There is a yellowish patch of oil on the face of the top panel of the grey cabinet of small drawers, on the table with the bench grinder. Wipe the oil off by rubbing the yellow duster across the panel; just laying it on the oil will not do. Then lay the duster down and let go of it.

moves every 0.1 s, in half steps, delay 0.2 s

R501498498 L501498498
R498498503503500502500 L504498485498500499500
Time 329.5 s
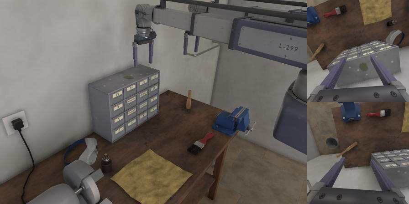C529 R559598572500600500422500438080e575535552 L492598519500600500422500438080e508535499

R491496508506500505500 L507498465497498498500
R484496518513500510500 L511496436495496494500
R475494526518500513500 L515496411493494492500
R472490534520500517500 L518496390490494490500
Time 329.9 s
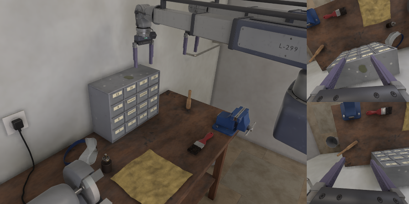C529 R557598574497600504422500438080e575535552 L493598514502600498423500437080e508535495

R467488537521500518500 L522494378490494490500
R467484540523500520500 L521494376488492489500
R464480541526500519500 L521492373488492489500
R464476541526500519500 L521492373486492489500
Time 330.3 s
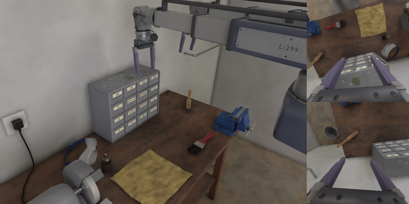C529 R551596582486597517422500438080e576535551 L497597492509599492425501433080e509535478

R464474541526500519500 L522490371486494489500
R467470540524500521500 L521490373488494489500
R467466540524500521500 L521490373488492489500
R467464540526500519500 L521488373488492489500
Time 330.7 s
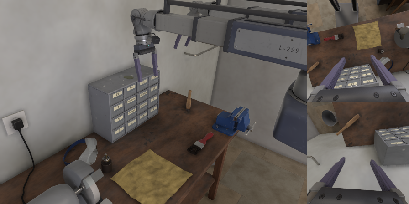C529 R545592589475592531422500438080e576535550 L500596471516598485428501430080e509535465

R464460541526500519500 L522486374486492489500
R465460539524500518500 L522486378488494489500
R469458537523500520500 L520486384488494489500
R476462532518498516500 L516488402489494492500
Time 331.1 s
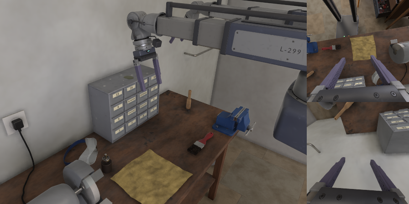C529 R537585598463580547422500438080e576535549 L505594444525594479433501426080e510535443

R482468524516500512500 L512490424492496494500
R488480516510500507500 L509492452495498496500
R494488505505500504500
L502496494
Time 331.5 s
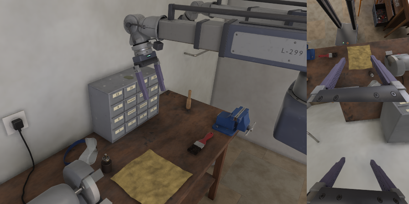C529 R533580602456572554422500437080e577535549 L507593429530592475435501424080e510535433

hold
R503498500
hold
hold
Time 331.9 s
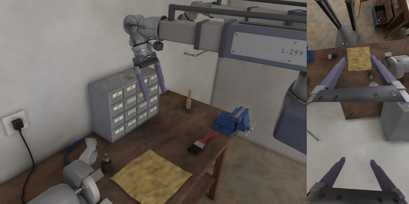C529 R533579603456571555422500437080e576535549 L507592427530592474435500424080e510535431

hold
R503496500
hold
hold
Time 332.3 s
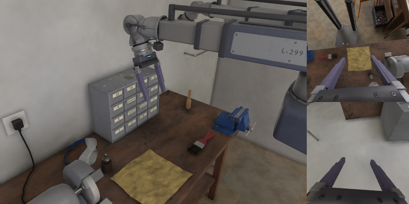C529 R533579603456571555422500437080e576535549 L507592427530592474435500424080e510535431

hold
R503500500 L501500498
R503504500 L501504498
R501512498e500514500 L501512498e499514502
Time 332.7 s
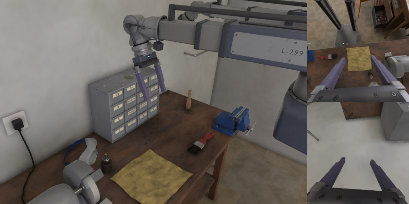C529 R533579603456571555422500437080e577535549 L507592427530592474435500424080e510535431

R501520498e498522499 L502520501e499522502
R501526498e498530499 L502528501e499530502
R501534498e500536500 L502534501e499536502
R500540500e500542500 L501540498e500542500
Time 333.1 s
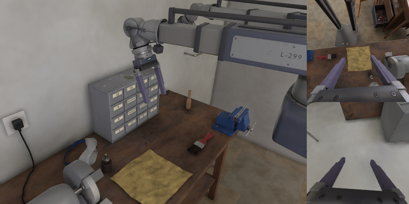C529 R533583603456571555422500437080e577539549 L507596427530592474435500424080e510539431

R500548500e499546502 L501548498e501546498
R502554501e498550503 L501554498e502550497
R503560500e496550505 L501562498e506550495
R503558500e498550503 L501558498e505550496
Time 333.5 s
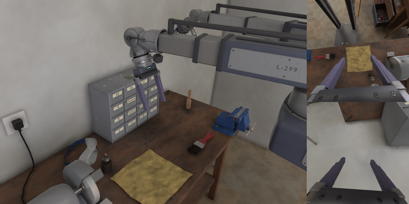C529 R533592603456571555422500437080e576547549 L507605427530592475435500424080e510547431

R501554498e499550502 L501558498e501550498
R501554498e500550500 L500558500e500550500
R501556498e499550502 L502560501e501550498
R501556498e499550502 L503558500e500550500
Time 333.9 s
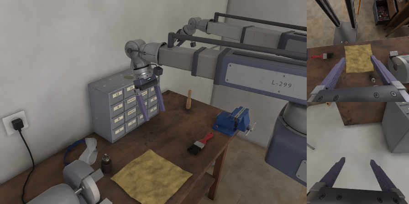C529 R533601603456572554422500437080e576555549 L507614427529592475435500424080e511555430

R501552498e500550500 L503556500e500550500
R501552498e500550500 L501556498e499550502
R503552500e500550500 L500556500e499550502
R502554501e499550502 L500556500e500550500
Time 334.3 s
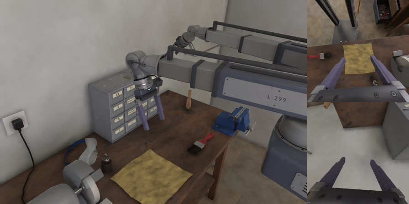C529 R533613603456572554422500437080e576567549 L507625427529592475435500424080e511567430

R502554501e499550502 L501558498e500550500
R501556498e499550502 L501558498e501550498
R501556498e499550502 L501558498e501550498
R501556498e499550502 L500560500e500550500
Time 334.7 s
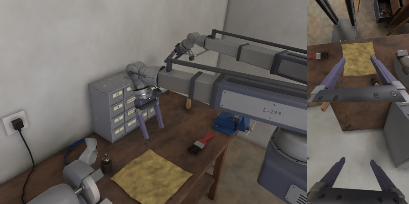C529 R533621603456572554422500437080e576575549 L507634427529592475435500424080e511575430

R500552500e500550500 L502556501e500550500
R501554498e500550500 L503558500e500550500
R501554498e500550500 L503558500e500550500
R501556498e499550502 L501558498e501550498
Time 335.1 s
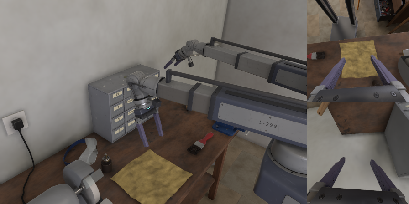C529 R533631603456572554422500437080e576585549 L507644427529592475435500424080e511585430

R502556501e499550502 L500558500e500550500
R502554501e499550502 L500558500e500550500
R503554500e500550500 L501558498e500550500
R501554498e500550500 L501558498e500550500
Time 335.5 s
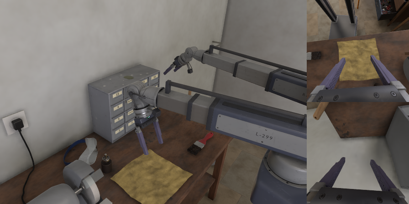C529 R533641603457572554422500437080e576595549 L507654427529592475435500424080e511595430

R501556498e499550502 L501560498e501550498
R500554500e500550500 L500558500e500550500
R500554500e500550500 L502556501e500550500
R501552498e500550500 L502556501e499550502
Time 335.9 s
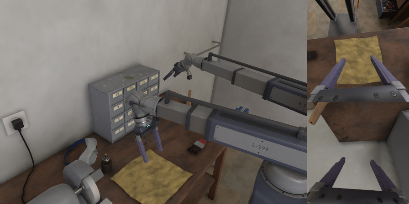C529 R533653603457572554422500437080e576607550 L507665427529593475435500424080e511607430

R501552498e501550498 L501556498e500550500
R501552498e500550500 L501556498e500550500
R502554501e499550502 L501558498e501550498
R502554501e499550502 L500558500e500550500
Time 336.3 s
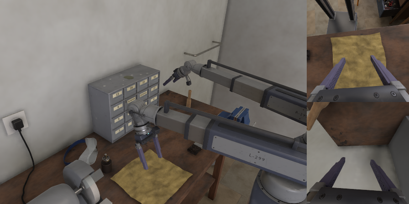C529 R533661603456572554422500437080e576615549 L507674427529592475435500424080e511615430

R503554500e500550500 L500556500e500550500
R501550498e501550498 L500552500e499550502
R501544498e504550495 L503548500e495550504
R500536500e504544495 L503540500e495544504
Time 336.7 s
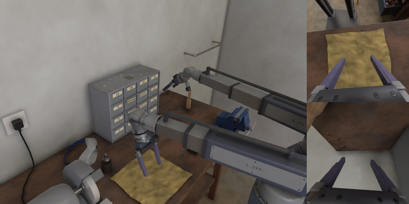C529 R533671603456572554422500437080e576625549 L507684427529592475435500424080e511625430

R500526500e501532498 L501528498e498532503
R500516500e500520500 L500516500e497520500
R501508498e500512500 L500508500e499512502
Re501506498 Le499506502
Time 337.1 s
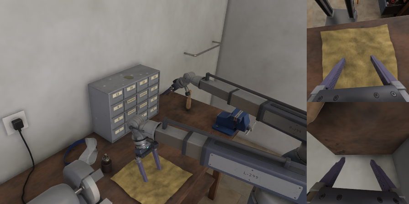C529 R533679603456571555422500437080e577634549 L507692427530592474435500424080e510634431

hold
L501498498
hold
hold
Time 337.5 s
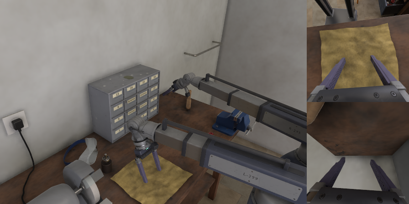C529 R533679603456571555422500437080e577635549 L507692427530592474435500424080e510635431

hold
L500500500502500501500
L502504501502500504500
L503506500505500506500
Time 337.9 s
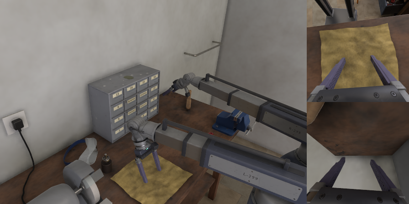C529 R533679603456571555422500437080e577635549 L507692427530592475435500424080e510635431

L503506500507500508500
L501506498507500508500
L500506500507500508500
L500506500505500506500
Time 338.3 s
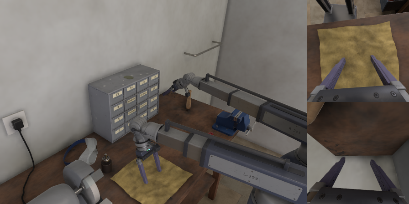C529 R533679603456571555422500437080e577635549 L507694427526594478435500424080e512635429

L500504500505500506500
L500504500505500506500
L501504498505500506500
L501504498507500508500
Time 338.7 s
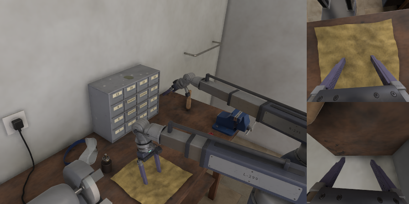C529 R533679603456571555422500437080e577635549 L507695427522596481435500424080e515635427

L503504500507500508500
L502504501507500508500
L500504500507500508500
L500504500508500509500
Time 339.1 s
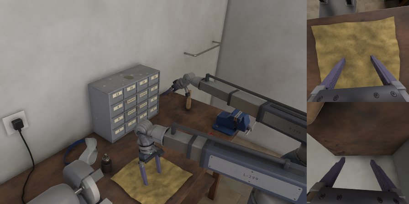C529 R533679603456571555422500437080e577635549 L507696427517597485435500424080e518635424

L501504498509500512500
L501504498510500513500
L500498500498500496500
hold
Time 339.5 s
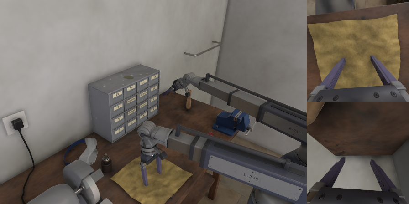C529 R533679603456571555422500437080e577635549 L507697427510599492435500424080e523635420

L499498502493500492500
hold
hold
hold
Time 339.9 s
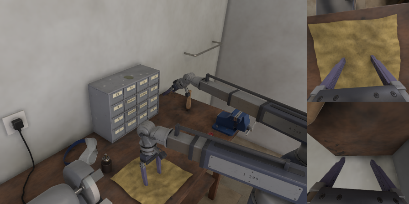C529 R533679603456571555422500437080e577635549 L507696427513599489435500424080e521635422

L501498498502500501490
L501500498503500502490
L501500498503500502490
hold
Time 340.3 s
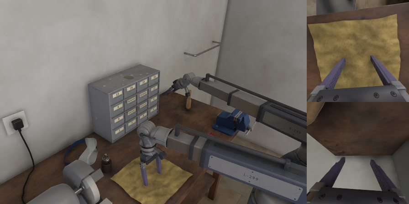C529 R533679603456571555422500437080e577635549 L507696427512599490435500424080e522635422

L500500500500500500490
L500500500498500499490
L500500500498500499490
L500500500498500499490
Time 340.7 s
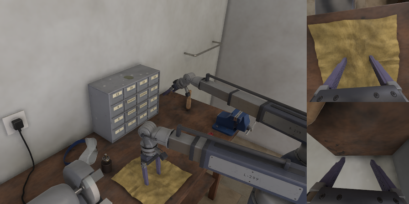C529 R533679603456571555422500437080e577635549 L507697427511599490435500424071e522635421

L500500500500500500500
L500500500500500500490
L500500500500500500490
L500500500500500500490
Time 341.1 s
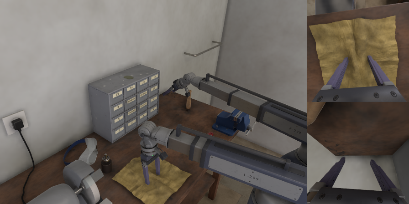C529 R533679603456571555422500437080e577635549 L507697427511599490435500424053e522635421

L500500500500500500490
L500498500498500499490
L500498500498500499490
L500500500498500499490
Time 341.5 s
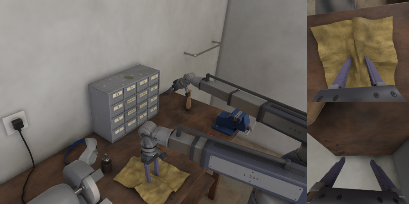C529 R533679603456571555422500437080e577635549 L507697427511599490435500424035e522635421

L498500499500500500490
L498500499500500500490
L498500499500500500490
L500500500500500500492
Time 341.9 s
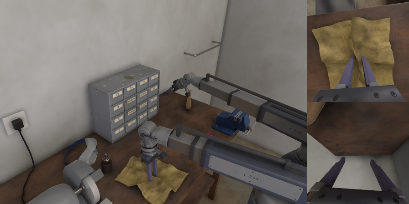C529 R533679603456571555422500437080e577635549 L507697427511599490435500424020e522635422

L500500500500500500493
hold
hold
L500498500500500497500
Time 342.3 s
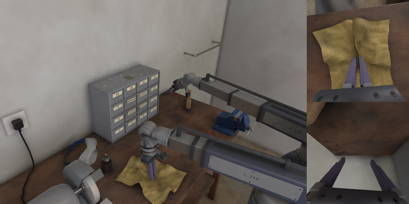C529 R533679603456571555422500437080e577635549 L507697427511599490435500424008e522635421

hold
hold
hold
R500496500 L500496500
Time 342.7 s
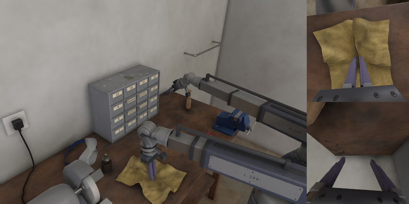C529 R533679603456571555422500437080e577635549 L507697427512599490435500424008e522635421

R500490500e500490500 L500490500e500490500
R500478500e500480500 L500478500e500480500
R500466500e500468500 L501466498500500500495e500468500
R500454500e500458500 L501456498e500458500
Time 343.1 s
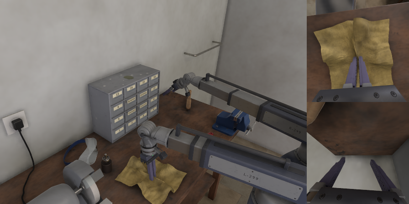C529 R533678603456571555422500437080e577634549 L507696427512599490435500424006e522634421

R500448500e501454498 L500448500e499454502
R501440498e504450495 L500440500e498450503
R501434498e505450494 L502434501e496450505
R501436498e504450495 L503434500e498450503
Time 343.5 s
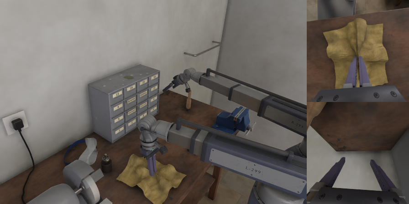C529 R533669603455570555422500437080e577624549 L507686427512599490435500424003e522624421

R500438500e502450497 L501434498e499450502
R502442501e500450500 L501436498e500450500
R502442501e500450500 L500436500e500450500
R503440500e501450498 L500434500e499450502
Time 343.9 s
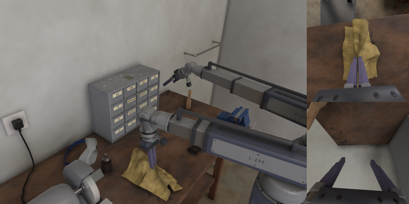C529 R533658603455569556422500437080e577614548 L507676427513599490435500424003e521614422

R501440498e502450497 L500434500e499450502
R501440498e501450498 L501434498e499450502
R500440500e501450498 L501434498e500450500
R500440500e501450498 L503434500e500450500
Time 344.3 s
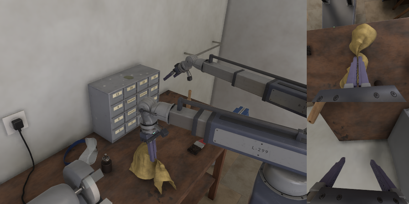C529 R533648603455569556422500437080e577604548 L507666427513599490435500424003e521604422

R500440500e500450500 L502434501e499450502
R501442498e500450500 L502436501e499450502
R501440498e501450498 L500434500e499450502
R501442498e500450500 L501436498e500450500
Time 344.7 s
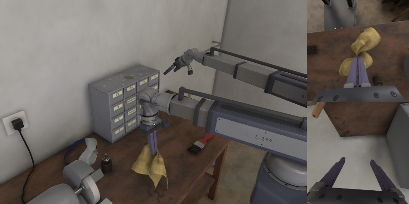C529 R533639603455569556422500437080e577597548 L507658427513599490435500424003e521597422

R502442501e500450500 L501436498e500450500
R502442501e500450500 L501436498e500450500
R502442501e500450500 L500436500e499450502
R501440498e501450498 L500434500e499450502
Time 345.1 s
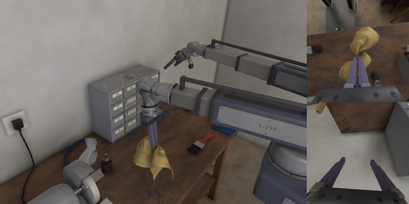C529 R533629603455570556422500437080e577587548 L507648427512599490435500424003e521587422

R501440498e501450498 L500434500e499450502
R501444498e500450500 L501438498e500450500
R501452498e498450503 L503446500e504450498
R500462500e496458505 L503456500e504458498
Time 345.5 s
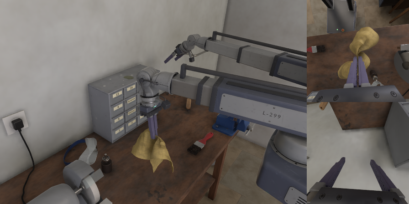C529 R533619603455569556422500437080e577577548 L507638427513599490435500424003e521577422

R500474500e498472503 L500472500e503472500
Re500490500 L500488500e500490500
hold
R503498500
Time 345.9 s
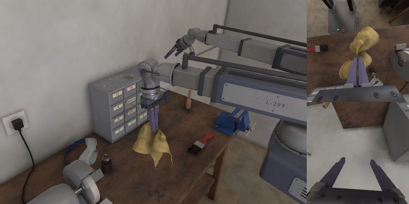C529 R533613603456571555422500437080e576568549 L507630427512599490435500424003e522568421

hold
R503496500
hold
hold
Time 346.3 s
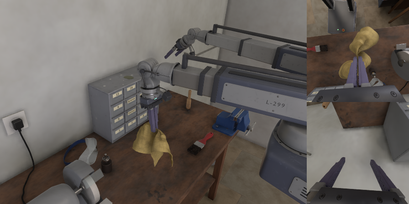C529 R533613603456571555422500437080e577568549 L507631427512599490435500424003e522568421

L498498506502500504500
L494500515507500508500
L487502528514500515500
L480502540519500522500
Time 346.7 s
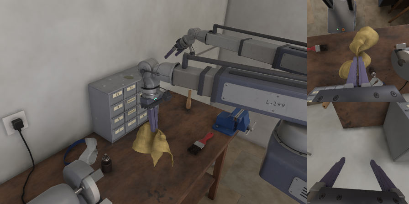C529 R533613603456571555422500437080e577568549 L507631428510599491435500424003e522568421

L474500548522500527500
L471494555525500529500
L467488560529498532500
L467482560527498533500
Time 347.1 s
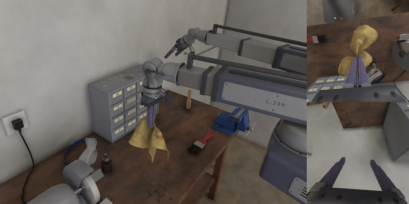C529 R533613603456571555422500437080e577568549 L502631437494600505435500424003e527568421

L466476562527500533500
L467470563526500532500
L465466563527500531500
L463460565527500531500
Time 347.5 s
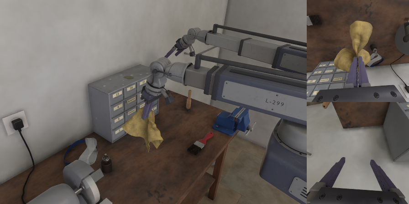C529 R533613603456571555422500437080e577568549 L495627449473594523435500424003e533568422

L461454568527500533500
L461448571527498533500
L459442574527498533500
L455438576527500533500
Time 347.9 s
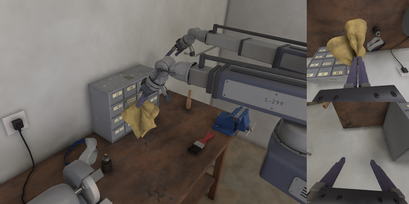C529 R533613603456571555422500437080e577568549 L488620461457583536436500423003e536568423

L451434581526500532500
L448432586527500531500
L444434591525500529500
L440438593521500526500
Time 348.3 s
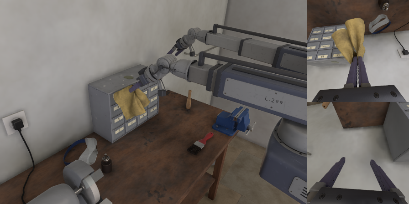C529 R533613603456571555422500437080e577568549 L480609476441565548436500423003e536568429

L436452595516500519500
L434470593509500512500
L434494593502500501500
L434516591495500494500
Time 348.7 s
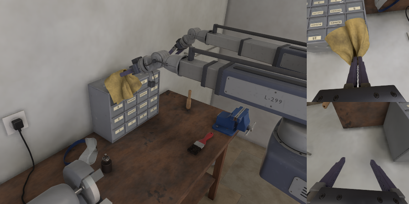C529 R533613603456571555422500437080e577568549 L466599496432548556436500423003e527568445

L445538579488500483500
L460556560481500476500
L478562536476500472500
L491560516476500472500
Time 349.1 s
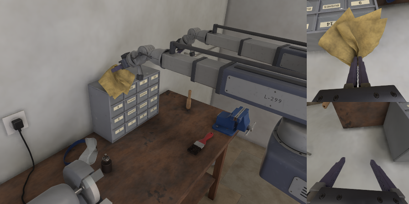C529 R533613603456571555422500437080e577568549 L455605512437558552436500423003e513568462

L500548503479500474500
L504536498484500481500
L505522496490500487500
hold
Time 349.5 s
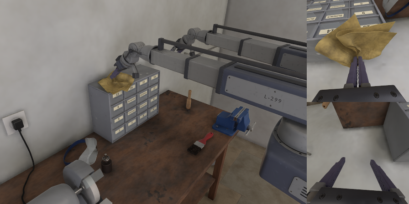C529 R533613603456571555422500437080e577568549 L454614514447573544436500423003e506568469

hold
hold
L501498498
hold
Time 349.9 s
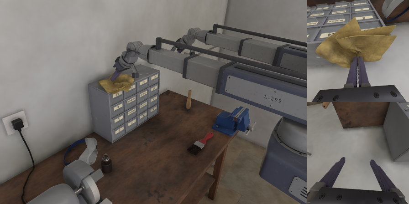C529 R533613603456571555422500437080e577568549 L454616514450577541436500423003e504568471

L501502498498500499500
L501504498495500496500
L500506500496500495500
L500506500496500495500
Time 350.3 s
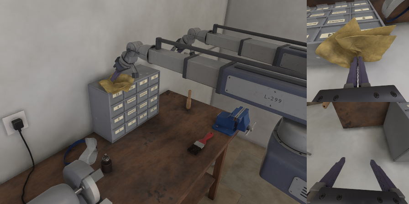C529 R533613603456571555422500437080e577568549 L454617514451577541436500423003e503568471

L501506498496500495500
L501506498495500496500
L501506498495500496500
L501506498496500495500
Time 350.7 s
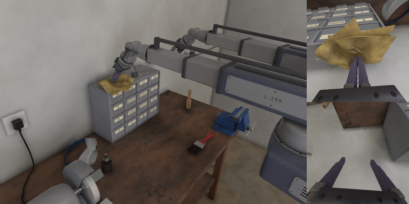C529 R533613603456571555422500437080e577568549 L454618514454580538436500423003e501568473

L501508498496500495500
L501508498495500494500
L501508498495500494500
L500498500502500501500
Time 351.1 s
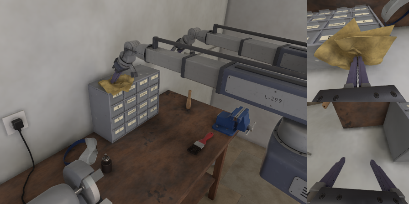C529 R533613603456571555422500437080e577568549 L454620514456582537436500423003e500568474

hold
L500496500
L500498500500500500500
hold
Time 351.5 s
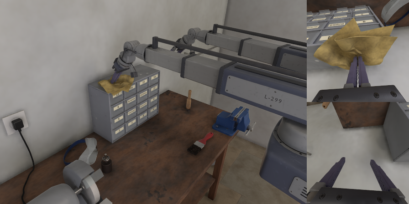C529 R533613603456571555422500437080e577568549 L454620514456582537436500423003e500568474

hold
L515498514
L533498533
L555498559
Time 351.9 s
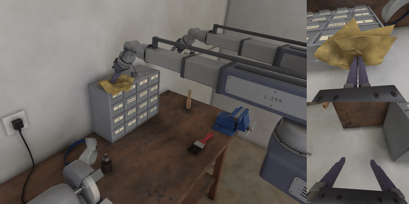C529 R533613603456571555422500437080e577568549 L454620514456582537436500423003e500568474

L571500579498500499500
L576500588
L580500590
L580500590
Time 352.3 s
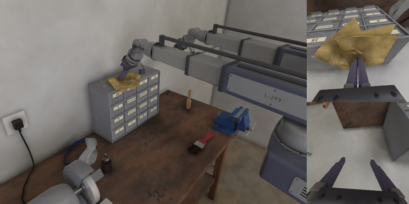C529 R533613603456571555422500437080e577568549 L464620525456582536437500423003e507568482

L576500588
L563500573
L547500551
L516500515
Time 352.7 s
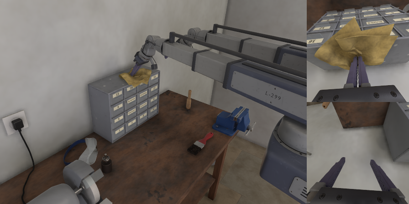C529 R533613603456571555422500437080e577568549 L479620543456582536437499423003e521568500

L487500480
L458500446
L439500421
L430500417
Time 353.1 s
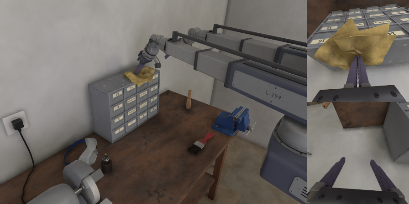C529 R533613603456571555422500437080e577568549 L480620543456582536436500423003e523568501

L431500428
L441500448
L457500467
R500498500 L478498496
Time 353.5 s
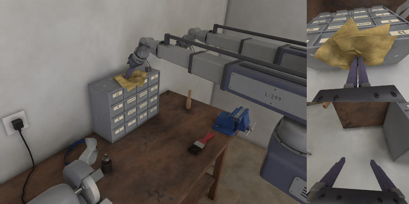C529 R533613603456571555422500437080e577568549 L467620529457582537436501423003e511568487

L499498522
L521500548
L540500570
L556498588
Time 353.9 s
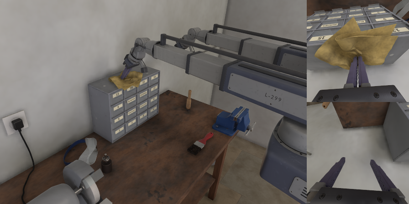C529 R533613603456571555422500437080e577568549 L465620529456582536437500423003e509568487

L563498593
R500500500 L554500581
L537500558
L509498522
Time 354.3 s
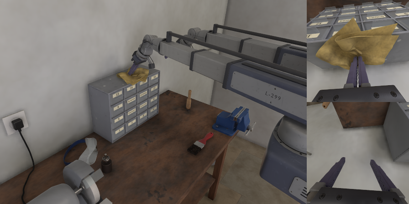C529 R533613603456571555422500437080e577568549 L476620546456582536437499423003e518568503

L480498487
L451498453
L429500429
L429500419
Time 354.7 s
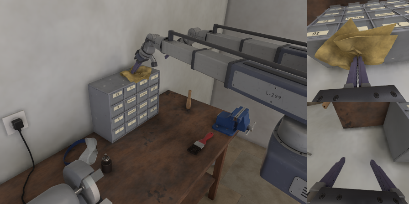C529 R533613603456571555422500437080e577568549 L476620547456582536436500423003e518568505

L435500423
R500498500 L451498438
L467500457
L491500486
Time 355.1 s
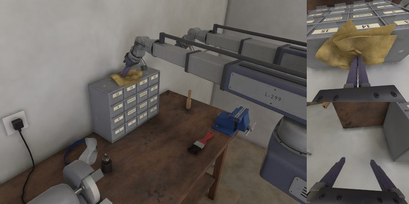C529 R533613603456571555422500437080e577568549 L462620532456582537436501423003e506568490

L512500511
L534500538
L554498561
L571498576
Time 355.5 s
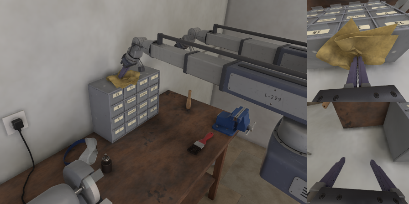C529 R533613603456571555422500437080e577568549 L462620531456582536437500423003e506568489

R500498500 L576500582
L568500569
R500498497 L549498547
L522498511
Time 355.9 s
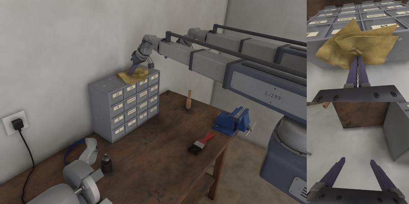C529 R533613603456571555422500437080e577568549 L476620546456582536437499423003e518568503

L492500477
L463500442
L443500417
L431500403
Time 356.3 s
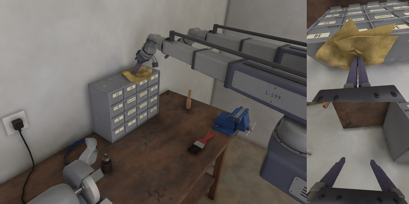C529 R533613603456571555422500437080e577568549 L477620546456582536436500423003e520568504

R498498499 L426500402
R500498500 L426500402
L428500406
L439500419
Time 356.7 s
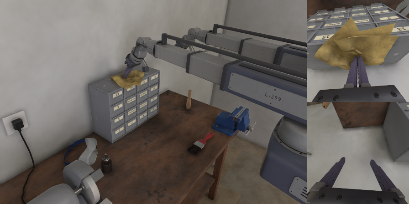C529 R533613603456571555422500437080e577568549 L463620527456582537436501423003e507568485

L454500438
L475500464
hold
hold
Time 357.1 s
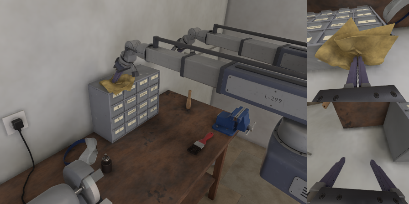C529 R533613603456571555422500437080e577568549 L454620515456582537436501423003e500568474

hold
L502490494504500505500
L506480489509500512500
L516466479516500519500
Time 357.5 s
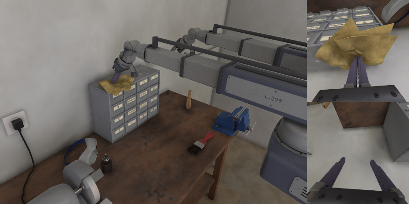C529 R533613603456571555422500437080e577568549 L454620514456582537436500423003e500568474

R501496498 L527454471519500522500
L545448451521500526500
L558448433520500523500
L567460418515500516500
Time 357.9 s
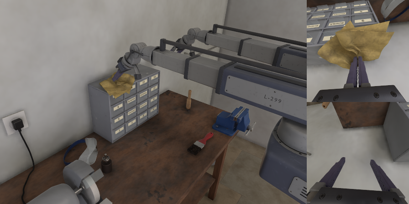C529 R533613603456571555422500437080e577568549 L459613509445570545436500423003e511568463

L573478410508500509500
L570502407498500499500
L568522406490500490500
L566538407484500481500
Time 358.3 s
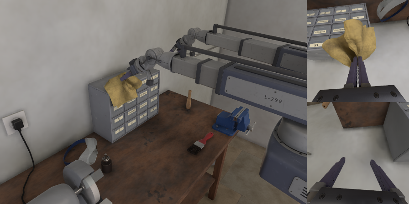C529 R533613603456571555422500437080e577568549 L472608492441563550436500423003e528568444

L563548407479500474500
L562554409475500471500
L558554413473500469500
L554548418473502469500
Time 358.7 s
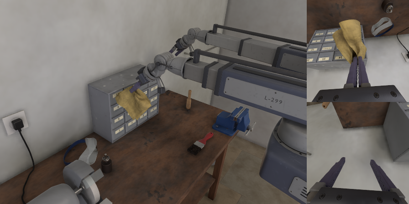C529 R533613603456571555422500437080e577568549 L483615477449575543436501423003e534568435

L549544422474502468500
L547538425474500468500
L544534428474500468500
L543528430471500468500
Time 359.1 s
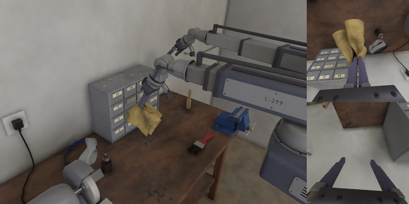C529 R533613603456571555422500437080e577568549 L494625459469591527436501423003e534568428

L541522433473502469500
L540514437475500471500
L536508442478500473500
L528504453481500478500
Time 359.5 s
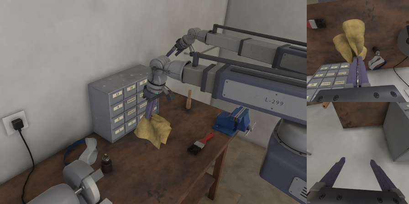C529 R533613603456571555422500437080e577568549 L502630446488599510435500424003e530568426

L521500466485500484500
L513498480490500490500
L506498492
hold
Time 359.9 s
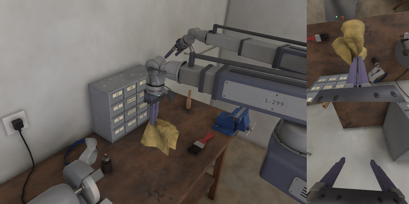C529 R533613603456571555422500437080e577568549 L506631439500600500435500424003e527568425

hold
hold
hold
R501504498e500508500 L500504500e501508498
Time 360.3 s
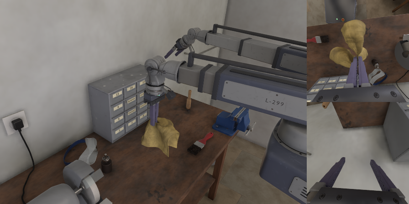C529 R533613603456571555422500437080e577568549 L506631439501600499435500424003e527568426

R503516500e500518500 L501516498e501518498
R503528500e500530500 L501528498e501530498
R500538500e500540500 L501538498e501540498
R500548500e499546502 L500548500e500546500
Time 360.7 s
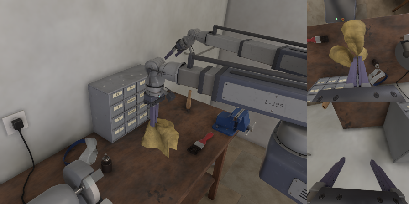C529 R533615603456571555422500437080e577570549 L506633439500600500435500424003e527570426

R500556500e496550505 L502556501e500550500
R501562498e495550506 L502562501e500550500
R501560498e496550505 L503562500e501550498
R501556498e499550502 L501560498e500550497
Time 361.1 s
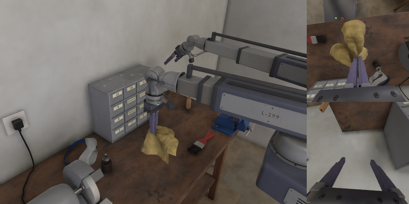C529 R533624603456572554422500437080e576578549 L506642439500600500435500424003e527578426

R501556498e499550502 L501562498e498550499
R503554500e499550502 L500562500e498550499
R502554501e499550502 L500562500e500550500
R502554501e499550502 L500562500e500550500
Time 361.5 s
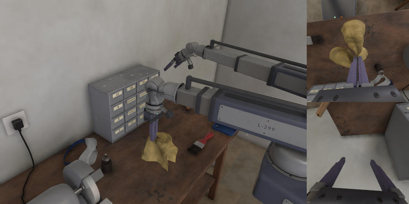C529 R533635603457572554422500437080e576588549 L506652439500600500435500424003e527588426

R500554500e499550502 L501562498e501550498
R501554498e500550500 L501560498e501550498
R501556498e499550502 L501562498e501550498
R501554498e499550502 L502562501e500550500
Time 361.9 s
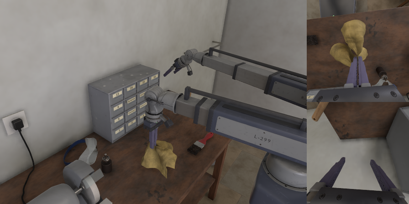C529 R533646603456572554422500437080e576601549 L506663439500600500435500424003e527601426

R500556500e499550502 L502562501e500550500
R500556500e499550502 L500562500e500550500
R501554498e499550502 L501560498e500550497
R501554498e500550500 L501560498e501550498
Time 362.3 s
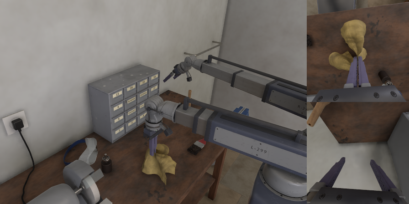C529 R533656603457572554422500437080e576611550 L506673439500600500435500424003e527611426

R501554498e500550500 L501560498e501550498
R500552500e500550500 L500560500e500550500
R500548500e501550498 L500554500e500550500
R501540498e504548495 L502546501e500548500
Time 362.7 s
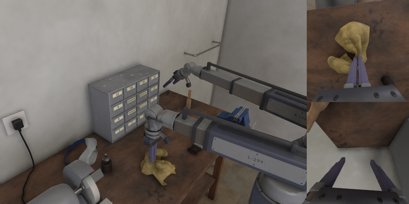C529 R533665603456572554422500437080e576618549 L506682439500600500435500424003e527618426

R503526500e504534495 L503532500e501534498
R503512500e501516498 L501514498e501516498
hold
hold
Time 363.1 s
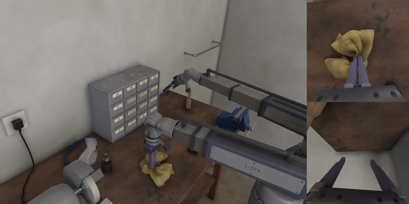C529 R533672603456571555422500437080e577627549 L506690439500600500435500424003e527627426

hold
R500498500
L502498501500500500540
L502498501500500500540
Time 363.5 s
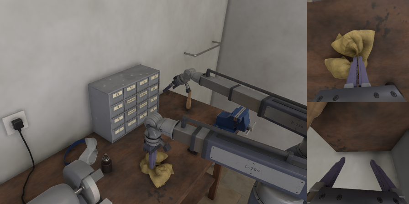C529 R533672603456571555422500437080e577627549 L506690439500600500435500424003e527627426

L500498500500500500540
L500498500500500500540
L500498500500500500540
L501498498500500500540
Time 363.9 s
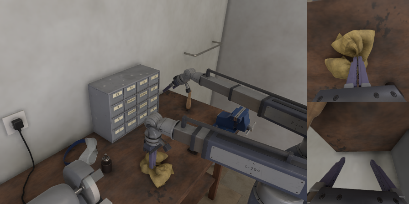C529 R533672603456571555422500437080e577627549 L506690439500600500435500424012e527627426

L501498498500500500540
L501498498500500500540
L500498500500500500540
L500498500500500500535
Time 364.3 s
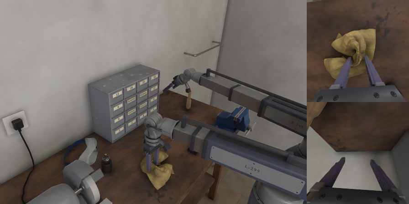C529 R533672603456571555422500437080e577627549 L506690439501600500435500424045e527627426

hold
hold
hold
hold
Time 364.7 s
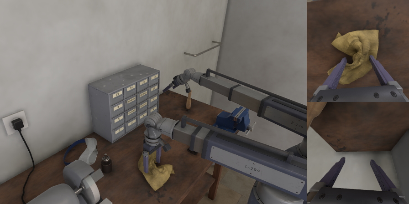C529 R533672603456571555422500437080e577627549 L506690439501600499435500424080e527627426

hold
hold
hold
hold
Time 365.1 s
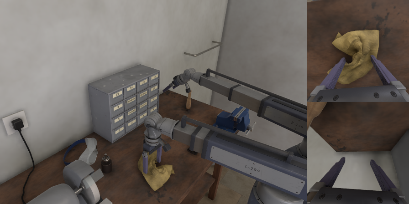C529 R533672603456571555422500437080e577627549 L506690439501600499435500424080e527627426

L503498500
hold
hold
hold
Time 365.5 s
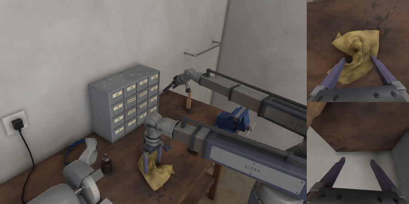C529 R533672603456571555422500437080e577627549 L506690439501600499435500424080e527627426

R501496498 L501496498
R501486498e500488500 L501486498e501488498
R500470500e500474500 L501472498e501474498
R500454500e501460498 L500454500e501460498
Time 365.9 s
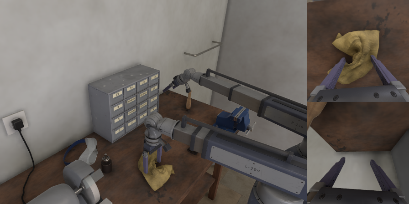C529 R533671603456571555422500437080e577627549 L506690439501600499435500424080e527627426

R500440500e502452497 L500440500e501452498
R501434498e505448494 L500434500e501448498
R501436498e504450495 L501434498e501450498
R503440500e501450498 L501436498e501450498
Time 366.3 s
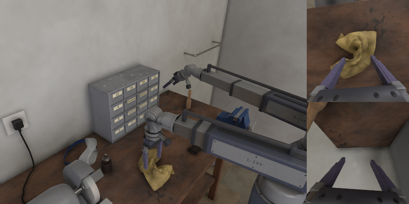C529 R533662603455570556422500437080e577618548 L506681439501600499435500424080e527618426

R502440501e501450498 L501434498e501450498
R502442501e500450500 L500436500e501450498
R500442500e500450500 L502436501e501450498
R501448498e499450502 L502442501e501450498
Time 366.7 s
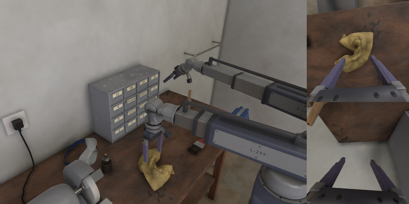C529 R533652603455569556422500437080e577608548 L506671439501600499435500424080e527608426

R501460498e496456505 L503454500e501456498
hold
hold
L500500500
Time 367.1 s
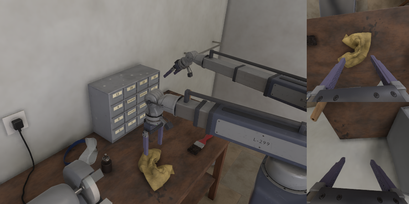C529 R533644603456571555422500437080e577600549 L507662439501600500435500424080e527600426

hold
hold
hold
hold
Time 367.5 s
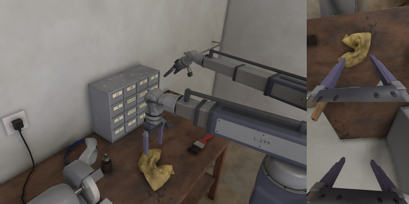C529 R533645603456571555422500437080e577600549 L506663439501600499435500424080e527600426

hold
hold
hold
hold
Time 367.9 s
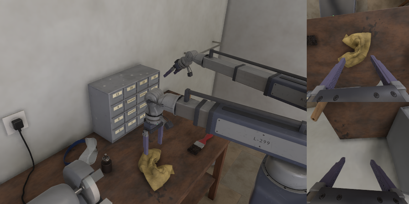C529 R533645603456571555422500437080e577600549 L506663439501600499435500424080e527600426

hold
hold
hold
hold
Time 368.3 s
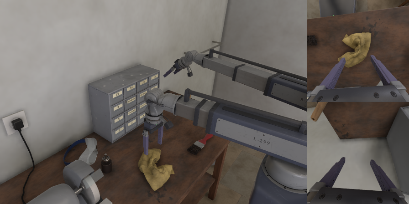C529 R533645603456571555422500437080e577600549 L506663439501600499435500424080e527600426

hold
hold
hold
hold
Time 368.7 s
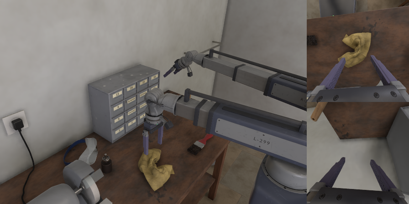C529 R533645603456571555422500437080e577600549 L506663439501600499435500424080e527600426

done
